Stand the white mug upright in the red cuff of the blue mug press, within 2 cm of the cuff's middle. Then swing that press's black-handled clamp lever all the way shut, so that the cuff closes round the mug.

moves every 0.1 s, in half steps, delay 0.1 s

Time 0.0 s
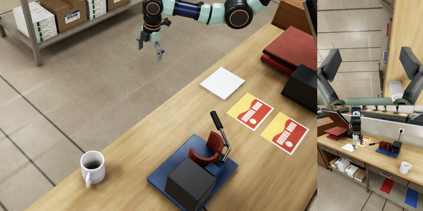C546 R508697511500600500575500433096e584636503

hold
B501497500
B503488500
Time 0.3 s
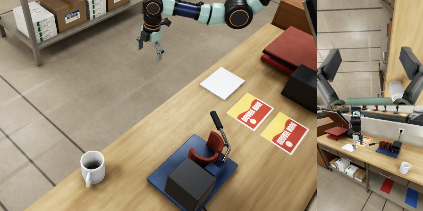C546 R508697511500600500575500433096e584636503

B507476501
B511464501
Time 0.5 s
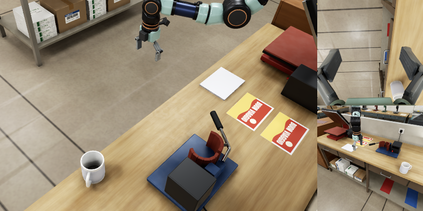C546 R505697512500600500575500433096e582636504

B513454501
B515447501
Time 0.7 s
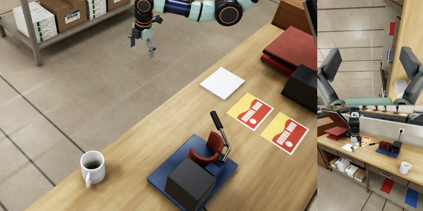C546 R497697515500600500575500434096e575636507

B517441501
B518439501
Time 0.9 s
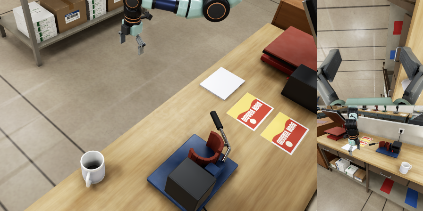C546 R485697521500600500575500434096e564636512

B518437501
B517439501
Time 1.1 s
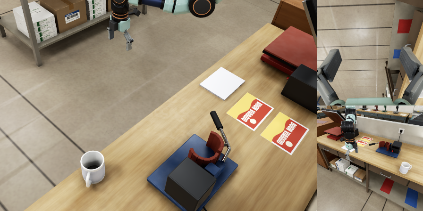C546 R472697527500600500575500434096e552636518

B516443501
B514452501
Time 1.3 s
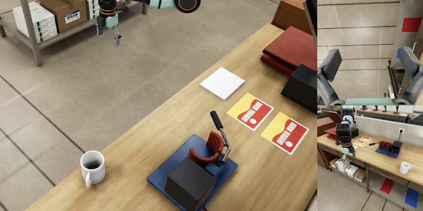C546 R460697533500600500575500434096e539636524

B512461501
B509470501
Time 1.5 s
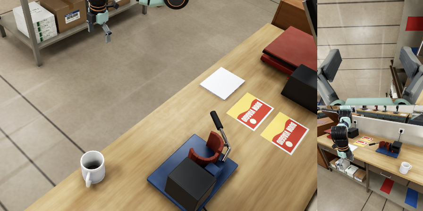C546 R451697537500600500575500434096e529636529

B505481501
hold
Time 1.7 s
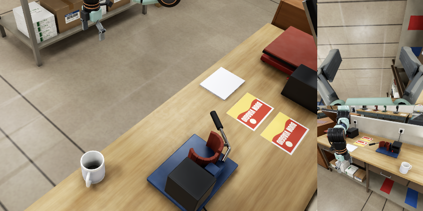C546 R445697539500600500575500434096e522636532

hold
R502500493500500500460 B500500500
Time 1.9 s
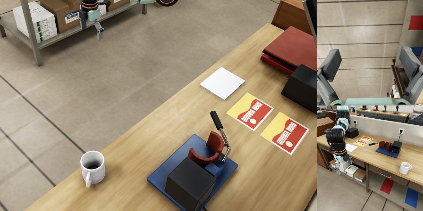C546 R444697540500600500575500434096e520636533

R501494469497498503460
R504490438494498506460
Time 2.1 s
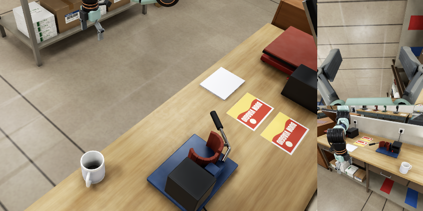C546 R444697539500600500575500434095e521636533

R509488411491496505460
R506484395490496507466
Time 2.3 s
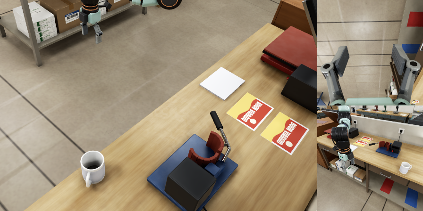C546 R445696530498600497576500435067e522638531

R506484390491496508500
R509484390491494508500
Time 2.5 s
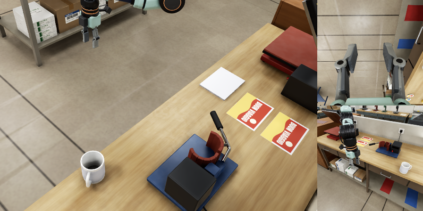C546 R445694519495600494577500436040e524639527

R508484393490494507500
R506482393489496505500
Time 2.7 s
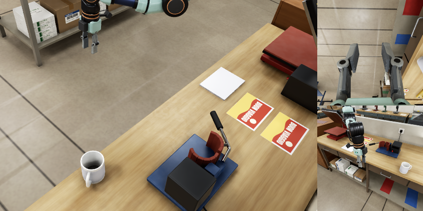C546 R446692507492599491579501438040e526640523

R506482393487496507500
R507482391488494508500
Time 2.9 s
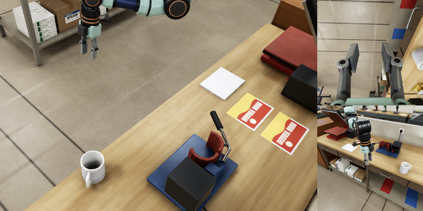C546 R447690495490599487579500439040e527641519

R510484391490494507500
R507482391488496508500
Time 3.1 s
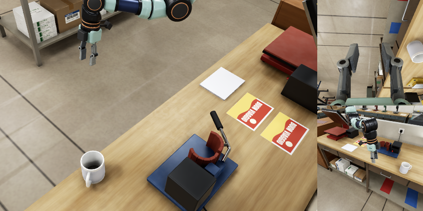C546 R448689486488598484580500440040e528641515

R506482393488496508500
R506482390488494508500
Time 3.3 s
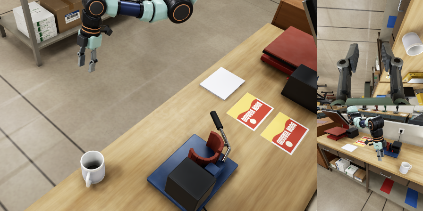C546 R449687471485597479581500442040e529640511

R507484391489494505500
R508484393489494505500
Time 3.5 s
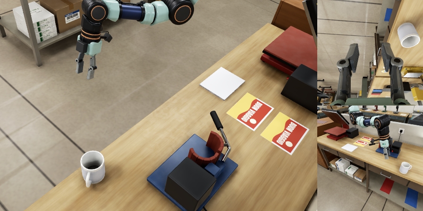C546 R450685459483595475583500444040e529639507

R507482391488496508500
R507482391488496508500
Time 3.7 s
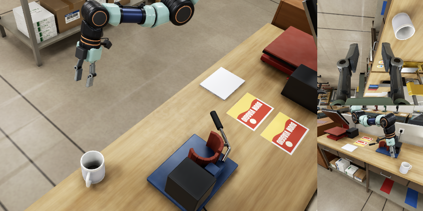C546 R451683448481594471584500446040e528637503

R507482388487494507500
R506480393489494505500
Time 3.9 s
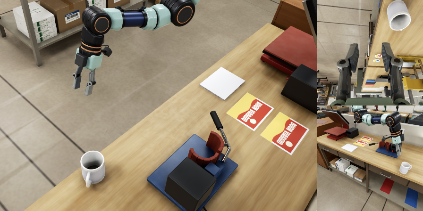C546 R451681436479592467585500447040e528635498

R507480391489496505500
R506482395490496507500
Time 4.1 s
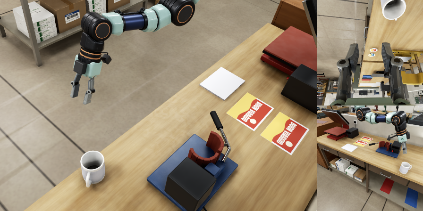C546 R452679424478590463586500449040e526631492

R505486407490496507500
R505486424491496505500
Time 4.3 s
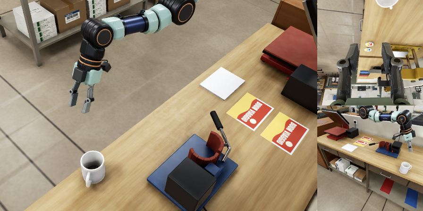C546 R453677412477589460587500450040e525627487

R502492459494498503500
hold
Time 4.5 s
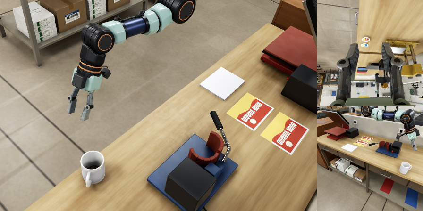C546 R454676405476587457587500451040e524623482

hold
R499500501
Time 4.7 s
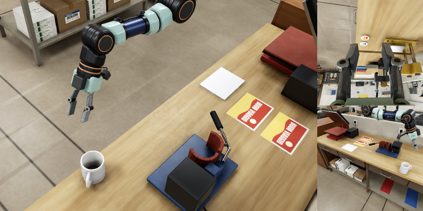C546 R454676404476587457587500451040e524622481

hold
R500506500
R500516500e501518501
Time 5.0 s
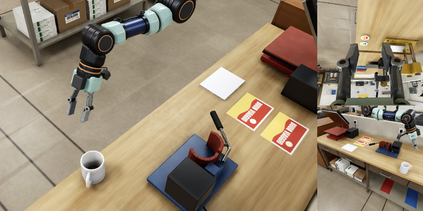C546 R454676404476587456587500451040e524622481

R500528500e501532501
R501538501e501542501
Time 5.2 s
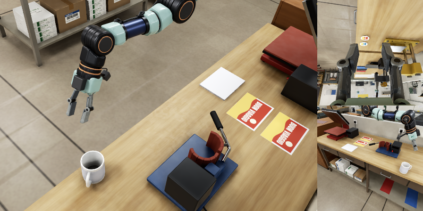C546 R454677404476587456587500451040e524623481

R500544500e500540500
R500554500e500540500
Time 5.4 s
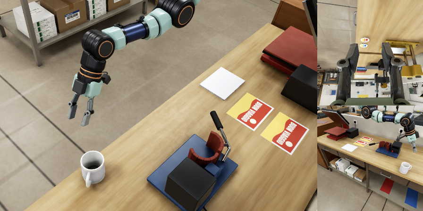C546 R454681404476587456587500451040e524628481

R500548500e500540500
R500540500e500542500
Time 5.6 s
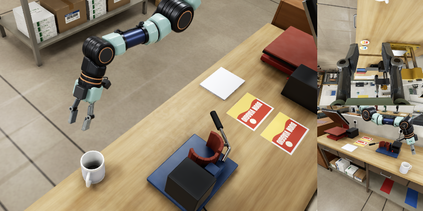C546 R454687405476587456587500451040e524632481

R500538500e500542500
R499542501e500542500
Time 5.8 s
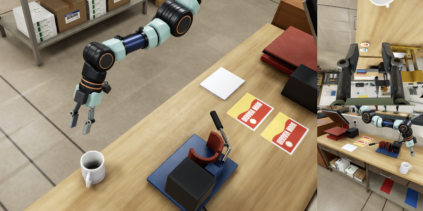C546 R454692405476587456587500451040e524637481

R499542501e500542500
R500544500e500542500
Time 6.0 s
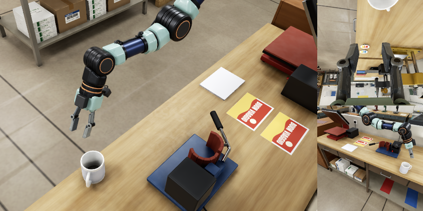C546 R454696405476587456587500451040e524641481

R501540499e500542500
R500540500e500542500
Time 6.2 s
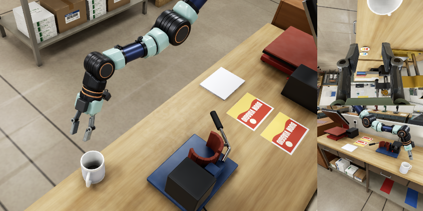C546 R454701405476587456587500451040e524646481

R500540500e500542500
R500540500e500542500
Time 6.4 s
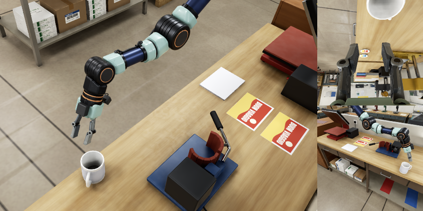C546 R454706405476587456587500451040e524650481

R500540500e500542500
R500542500e500542500
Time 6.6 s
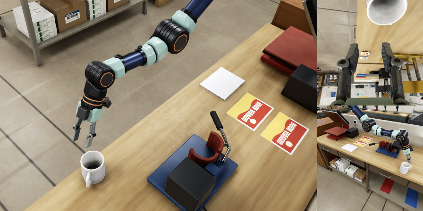C546 R454710405476587456587500451040e524655481

R500542500e500542500
R500542500e500542500
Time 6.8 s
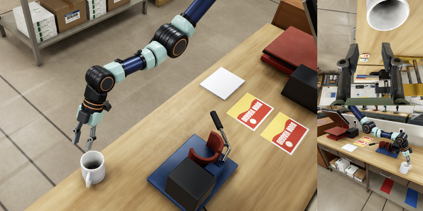C546 R454713405476587456587500451040e524659481

R500538500e500542500
R500530500e500544500
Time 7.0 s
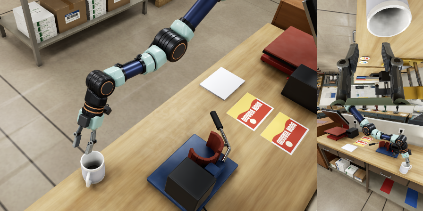C546 R454719405476587456587500451040e524664481

R500520500e500532500
hold
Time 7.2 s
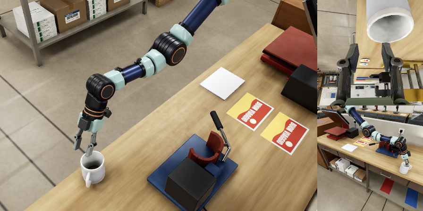C546 R454722405476587456587500451040e524668481

hold
hold
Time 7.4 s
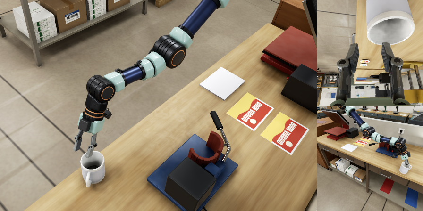C546 R454723405476587456587500451040e524670481

hold
hold
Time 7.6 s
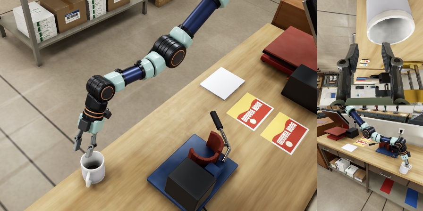C546 R454723405476587456587500451040e524670481

R501520499
R501538499
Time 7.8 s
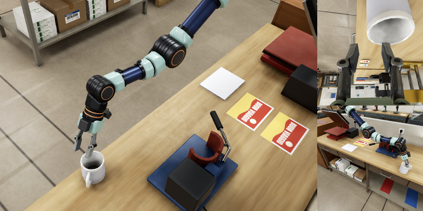C546 R454724404476587456587500451040e524670481

R501544499
R500540497
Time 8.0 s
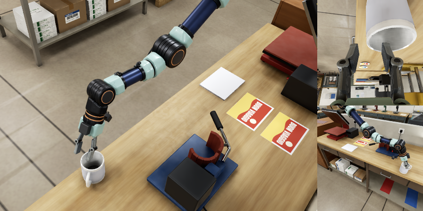C546 R454729404476587456587500451040e524669481

R501534499
R501526501
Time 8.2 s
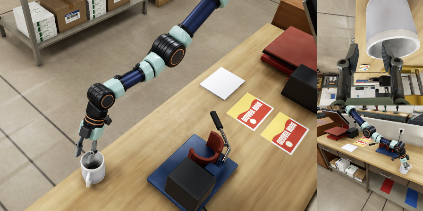C546 R454733404476587456587500451040e523668480

R501516501
hold
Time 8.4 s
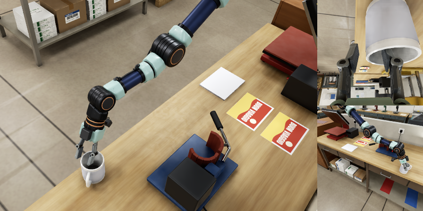C546 R454735404476587456587500451040e523667480

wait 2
R500500500500500500460
hold
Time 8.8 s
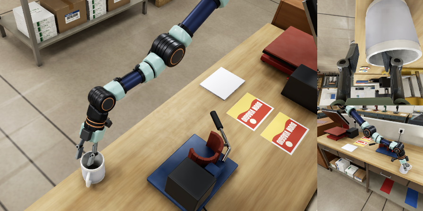C546 R454735404476587456587500451040e523667480

hold
hold
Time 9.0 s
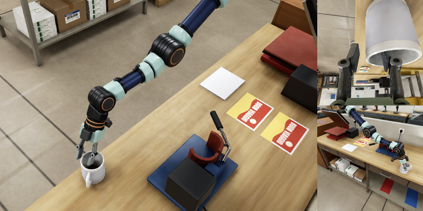C546 R454735404476587456587500451034e523667480

hold
R500500500
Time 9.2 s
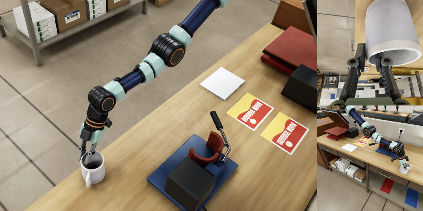C546 R454735404476587456587500451009e523667480

hold
hold
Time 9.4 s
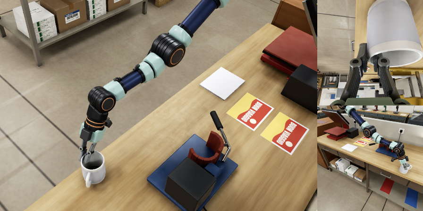C546 R454735404476587457587500451008e523667480

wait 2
R500496500
R500486500e500488500
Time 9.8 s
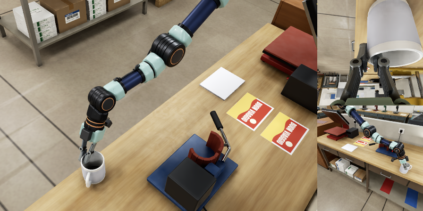C546 R454735404476587457587500451008e523667480

R499472499e500470500
R497458497e500460500
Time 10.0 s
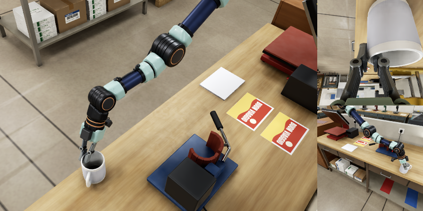C546 R454735405476587457587500451008e523667480

R500448500e503466503
R500446500e504466504
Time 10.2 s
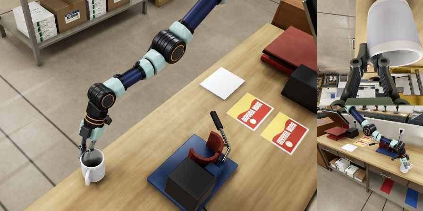C546 R454730404475587457587500451008e523662480

R500456500e501464501
R500460500e501462501
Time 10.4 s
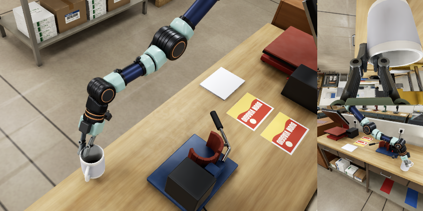C546 R454724404475587457587500451008e523659480

R500458500e501460501
R500458500e500460500
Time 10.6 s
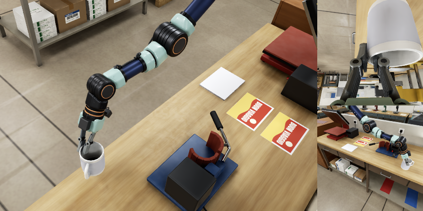C546 R454720404475587457587500451008e524655480

R500458500e500458500
R500460500e500458500
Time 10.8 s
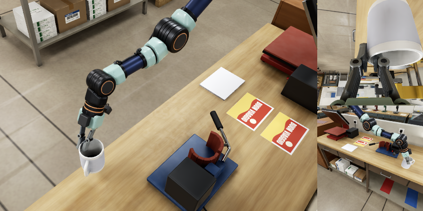C546 R454716404475587457587500451008e524650480

R499458499e500458500
R500460500e500460500
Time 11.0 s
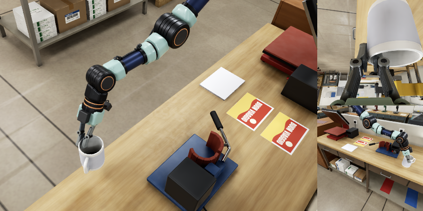C546 R454711404475587457587500451008e524646480

R500458500e500460500
R500460500e500458500
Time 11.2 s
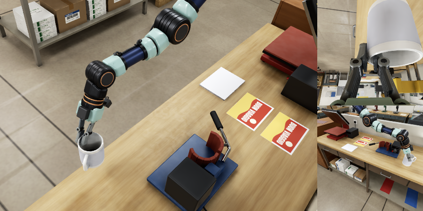C546 R454707404475587457587500451008e524641480

R499466499e499454499
R500478500e499466499
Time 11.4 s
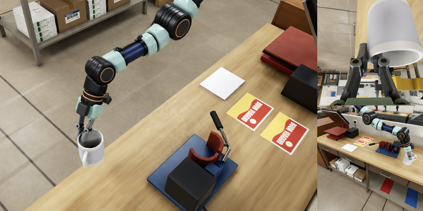C546 R454703404475587457587500451008e524637480

R500492500
hold
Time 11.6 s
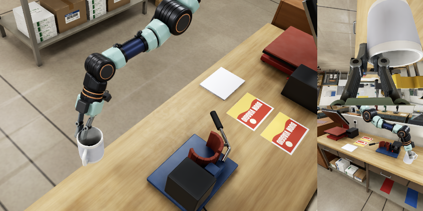C546 R454700404475587457587500451008e523632480

hold
hold
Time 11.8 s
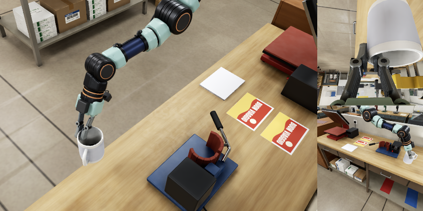C546 R454701404476587457587500451008e523632480

hold
R531504506499506499500
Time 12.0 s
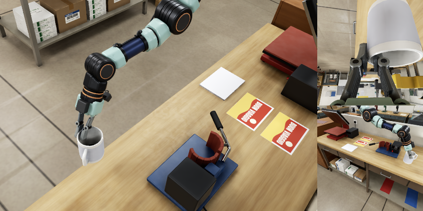C546 R454701404476587457587500451008e523632480

R563510517499514499500
R593520528500530500500
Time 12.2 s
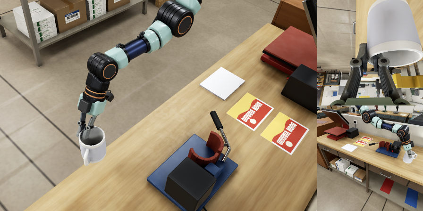C546 R458701405475587457586499448008e525636481

R594516529500544500500
R602516532500552500500
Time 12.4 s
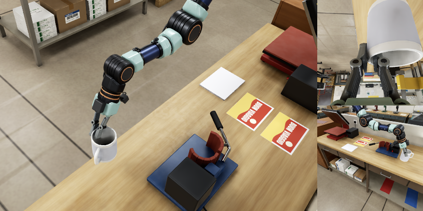C546 R468703408469587461578500438008e535646486

R601518534500556500500
R600518529499556499500
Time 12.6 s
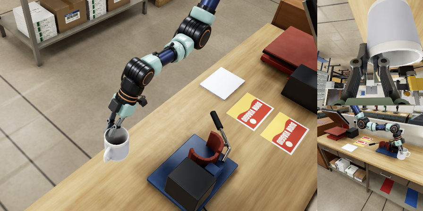C546 R479705412462587468564500424008e546654491

R604516531499556499500
R605516532500556500500
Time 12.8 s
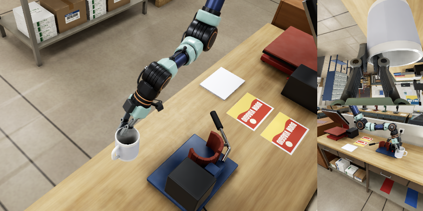C546 R490707415456587476547500412008e553658494

R600518532500554500500
R602518535499556499500
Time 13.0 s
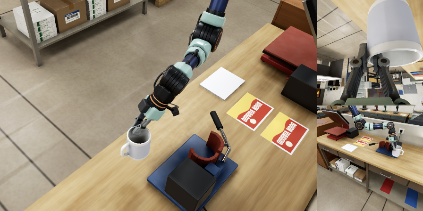C546 R500708419452586486528500404008e560661496

R601518537500556497500
R597516538501556499500
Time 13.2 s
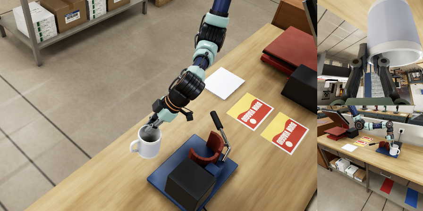C546 R511710423450586495508500400008e564662498

R598516539500556500500
R595518542500556500500
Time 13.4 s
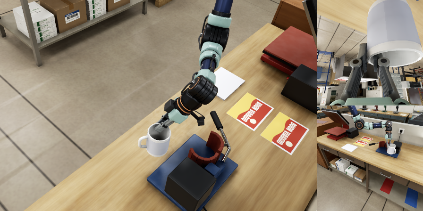C546 R522712427450587506488500401008e568662498

R594518543499556499500
R590516539499554499500
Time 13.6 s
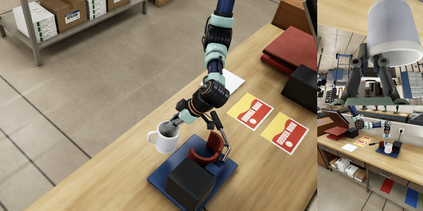C546 R532714432452586516467500405008e571663498

R590516539501554499500
R586514523501552499500
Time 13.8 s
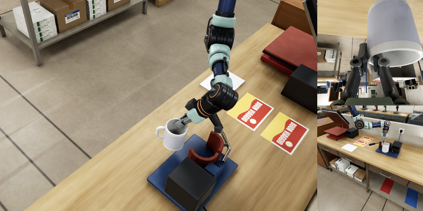C546 R542716436457587525449500414008e573663498

R583510506500548500500
R578506486500538500500
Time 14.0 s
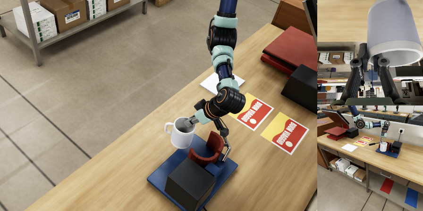C546 R550718438462587533434500425008e574662496

R571504471500528500500
R559500461499516499500
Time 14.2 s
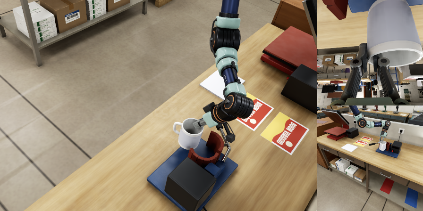C546 R559719436467586538425500433008e576660492

R551500457
R538510459
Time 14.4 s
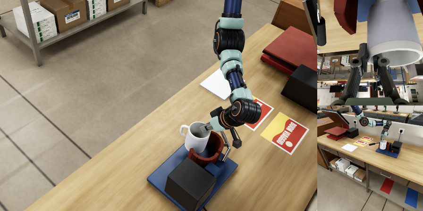C546 R565719432469587539422500437008e578657486

R528520460
R514526468
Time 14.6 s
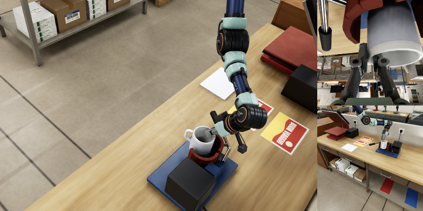C546 R569721428469587539422501437008e580654481

R503528477
R499526484
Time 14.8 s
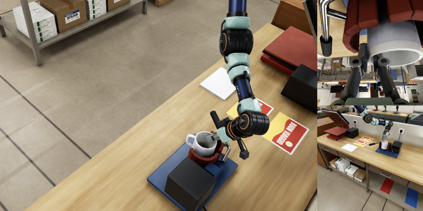C546 R570724425469587539422501437008e581650475

R499520487
R500516494
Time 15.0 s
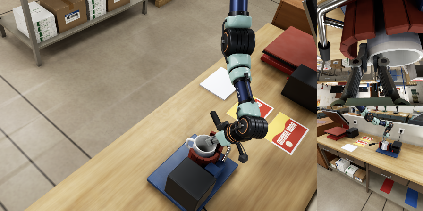C546 R569727423469587539422501437008e581648472

R500514497
R500506497
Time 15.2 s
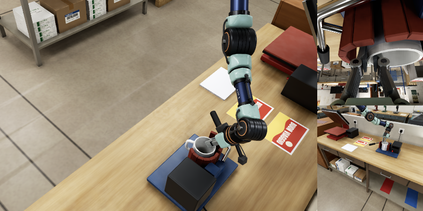C546 R569729423469587539422501437008e581646470

hold
R500500500
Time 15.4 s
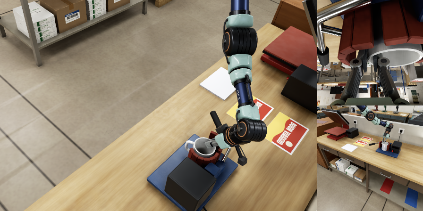C546 R569729423469587539422501437008e581645469

hold
hold
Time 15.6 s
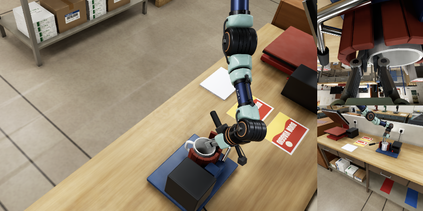C546 R569729423469587539422501437008e581645469

R500498500500500503500
hold
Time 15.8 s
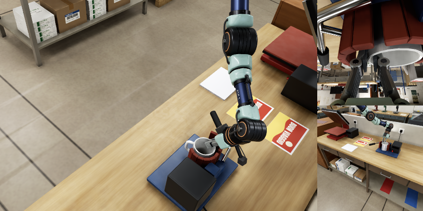C546 R569729423469587539422500437008e581645469

R501500499500500500516
hold
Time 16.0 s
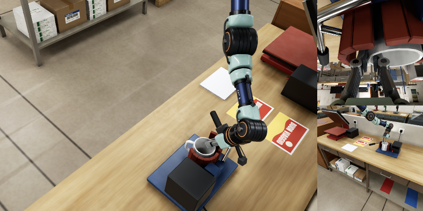C546 R569729423469587539422500437008e581645469

R500500500
hold
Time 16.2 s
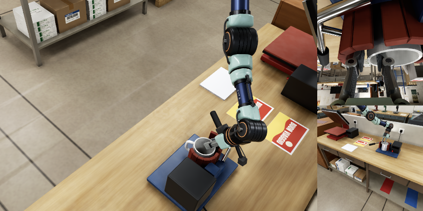C546 R569729423469587539422500437024e581645468

R500488500
R500466497497500497500
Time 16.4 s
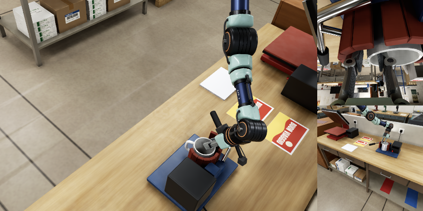C546 R569729423469587539422500437024e581645468

R500450500493500496500
R501440504490498493500
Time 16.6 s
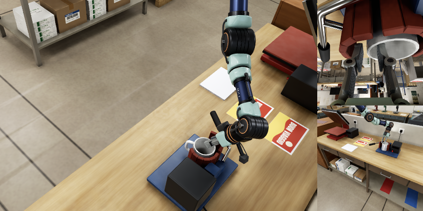C546 R569724422470588537422500437024e581647471

R511450517489490488500
R522470535488476487500
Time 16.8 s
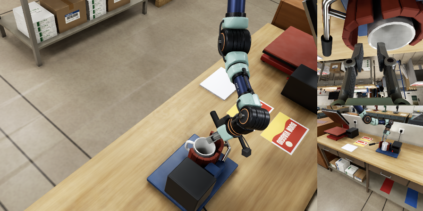C546 R570718423473590533423500436024e580652477

R531492553489462488500
R537502559490454487500
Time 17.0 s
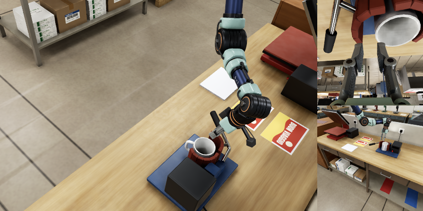C546 R573715427474593525431500428024e580657486

R538508560491450484500
R538510560491450484500
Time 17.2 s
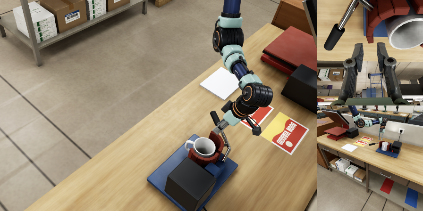C546 R577716433475595517444500417024e580662497

R538510560493450484500
R538510560495450483500
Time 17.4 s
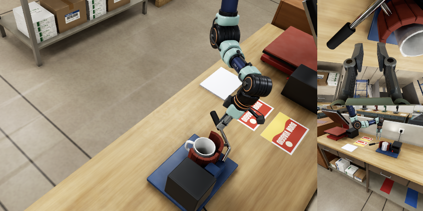C546 R581717440478597509461500408024e579665507

R538512558496450482500
R538514560498450480500
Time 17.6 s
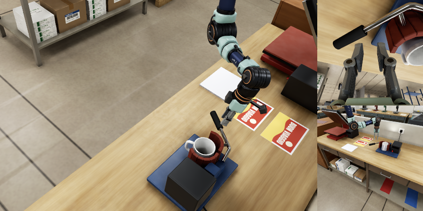C546 R585718446483599503479500402024e578667516

R534524553501452480500
R529540545502454482500
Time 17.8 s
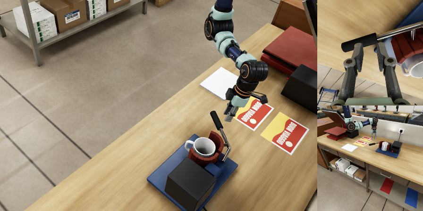C546 R589719452490599500497500400024e577668525

R522554532502462484500
R511564517500476489500
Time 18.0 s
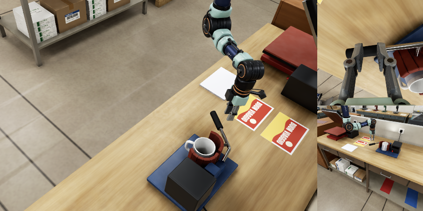C546 R592724457496600500514500401024e575668530

R500560506500490494500
R487552504
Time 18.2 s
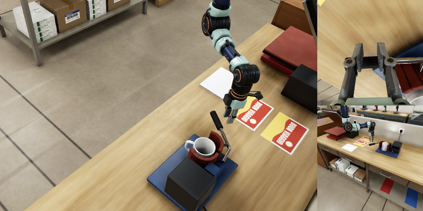C546 R593731458499600500521500402024e575668532

R473538506501496499500
R454516510500488500500
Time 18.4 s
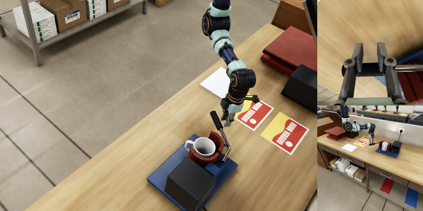C546 R591737459500600500522500403024e575668532

R440502510499478499500
R432498507500468500500
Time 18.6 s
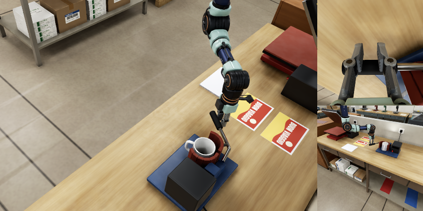C546 R586738460500600500528500404024e575668534

R426498501499462501500
R427500495499460501500
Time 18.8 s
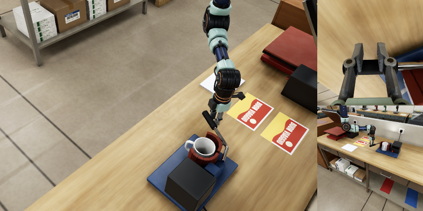C546 R578738460501600500540500409024e575668536

R431500491500462503500
R439500489500466503500
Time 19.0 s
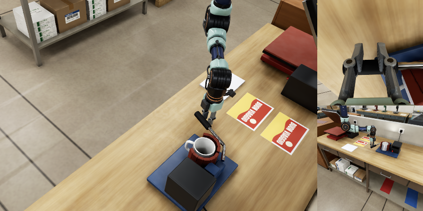C546 R570738460501600500553499415024e576668536

R451500486500472503500
R459500486500478503500
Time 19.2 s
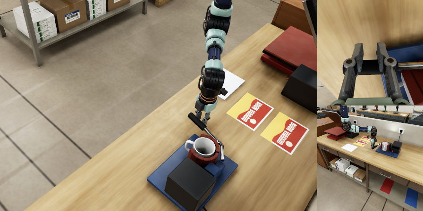C546 R566738459501600500561499421024e577668534

R469498488500482500500
R478498491500486500500
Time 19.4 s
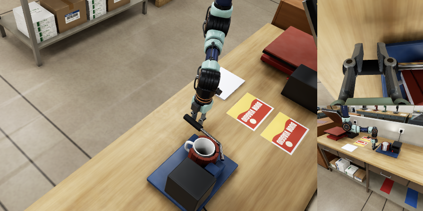C546 R560738457500600500569500428024e576668532

R483500494501490501500
R486500494501492501500
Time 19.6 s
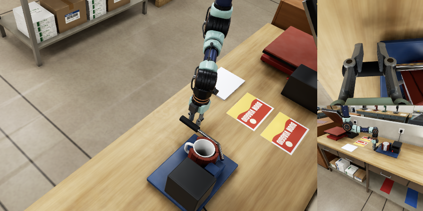C546 R558738456501600500572500431024e576668530

R490500496499494501500
hold
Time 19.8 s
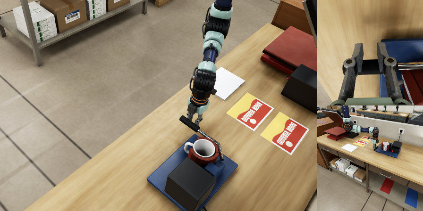C546 R557738456500600501574500433024e576668529

hold
R497500497500500500500
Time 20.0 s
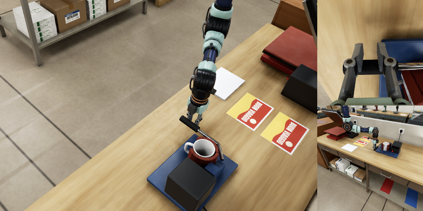C546 R557738456500600500575500434024e576668529

hold
R504490504500500500540
R517472517500500500540
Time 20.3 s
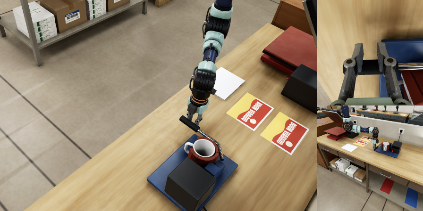C546 R557738456500600500575500434024e576668529

R527448532500500500539
R530428535
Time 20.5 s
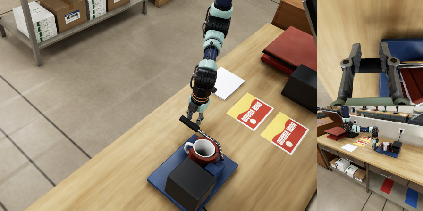C546 R558735457500600500575500434037e576668531

R526422528
R523430525
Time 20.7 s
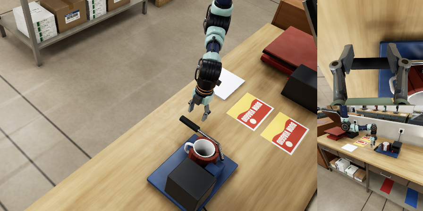C546 R561727461500600500575500434064e577668536

R515450519
R508478509
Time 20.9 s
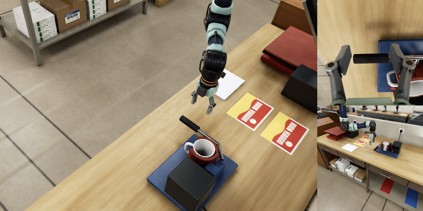C546 R564719464500600499575500434066e578667539

hold
hold
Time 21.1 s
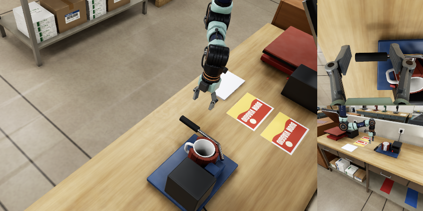C546 R565716465500600500575500434066e578667540

hold
hold
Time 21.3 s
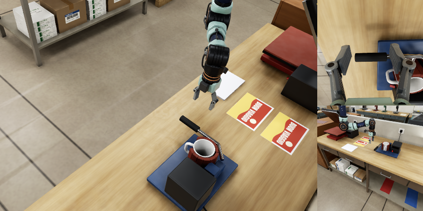C546 R565716465500600500575500434066e578667540

hold
hold
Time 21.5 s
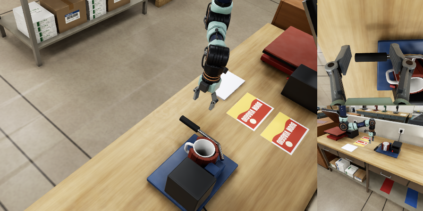C546 R565716465500600500575500434066e578667540

hold
hold
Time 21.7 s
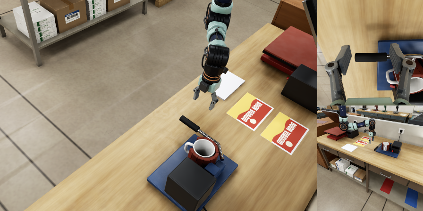C546 R565716465500600500575500434066e578667540

hold
hold
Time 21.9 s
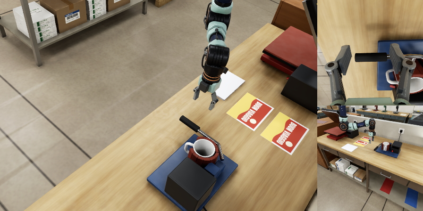C546 R565716465500600500575500434066e578667540

done
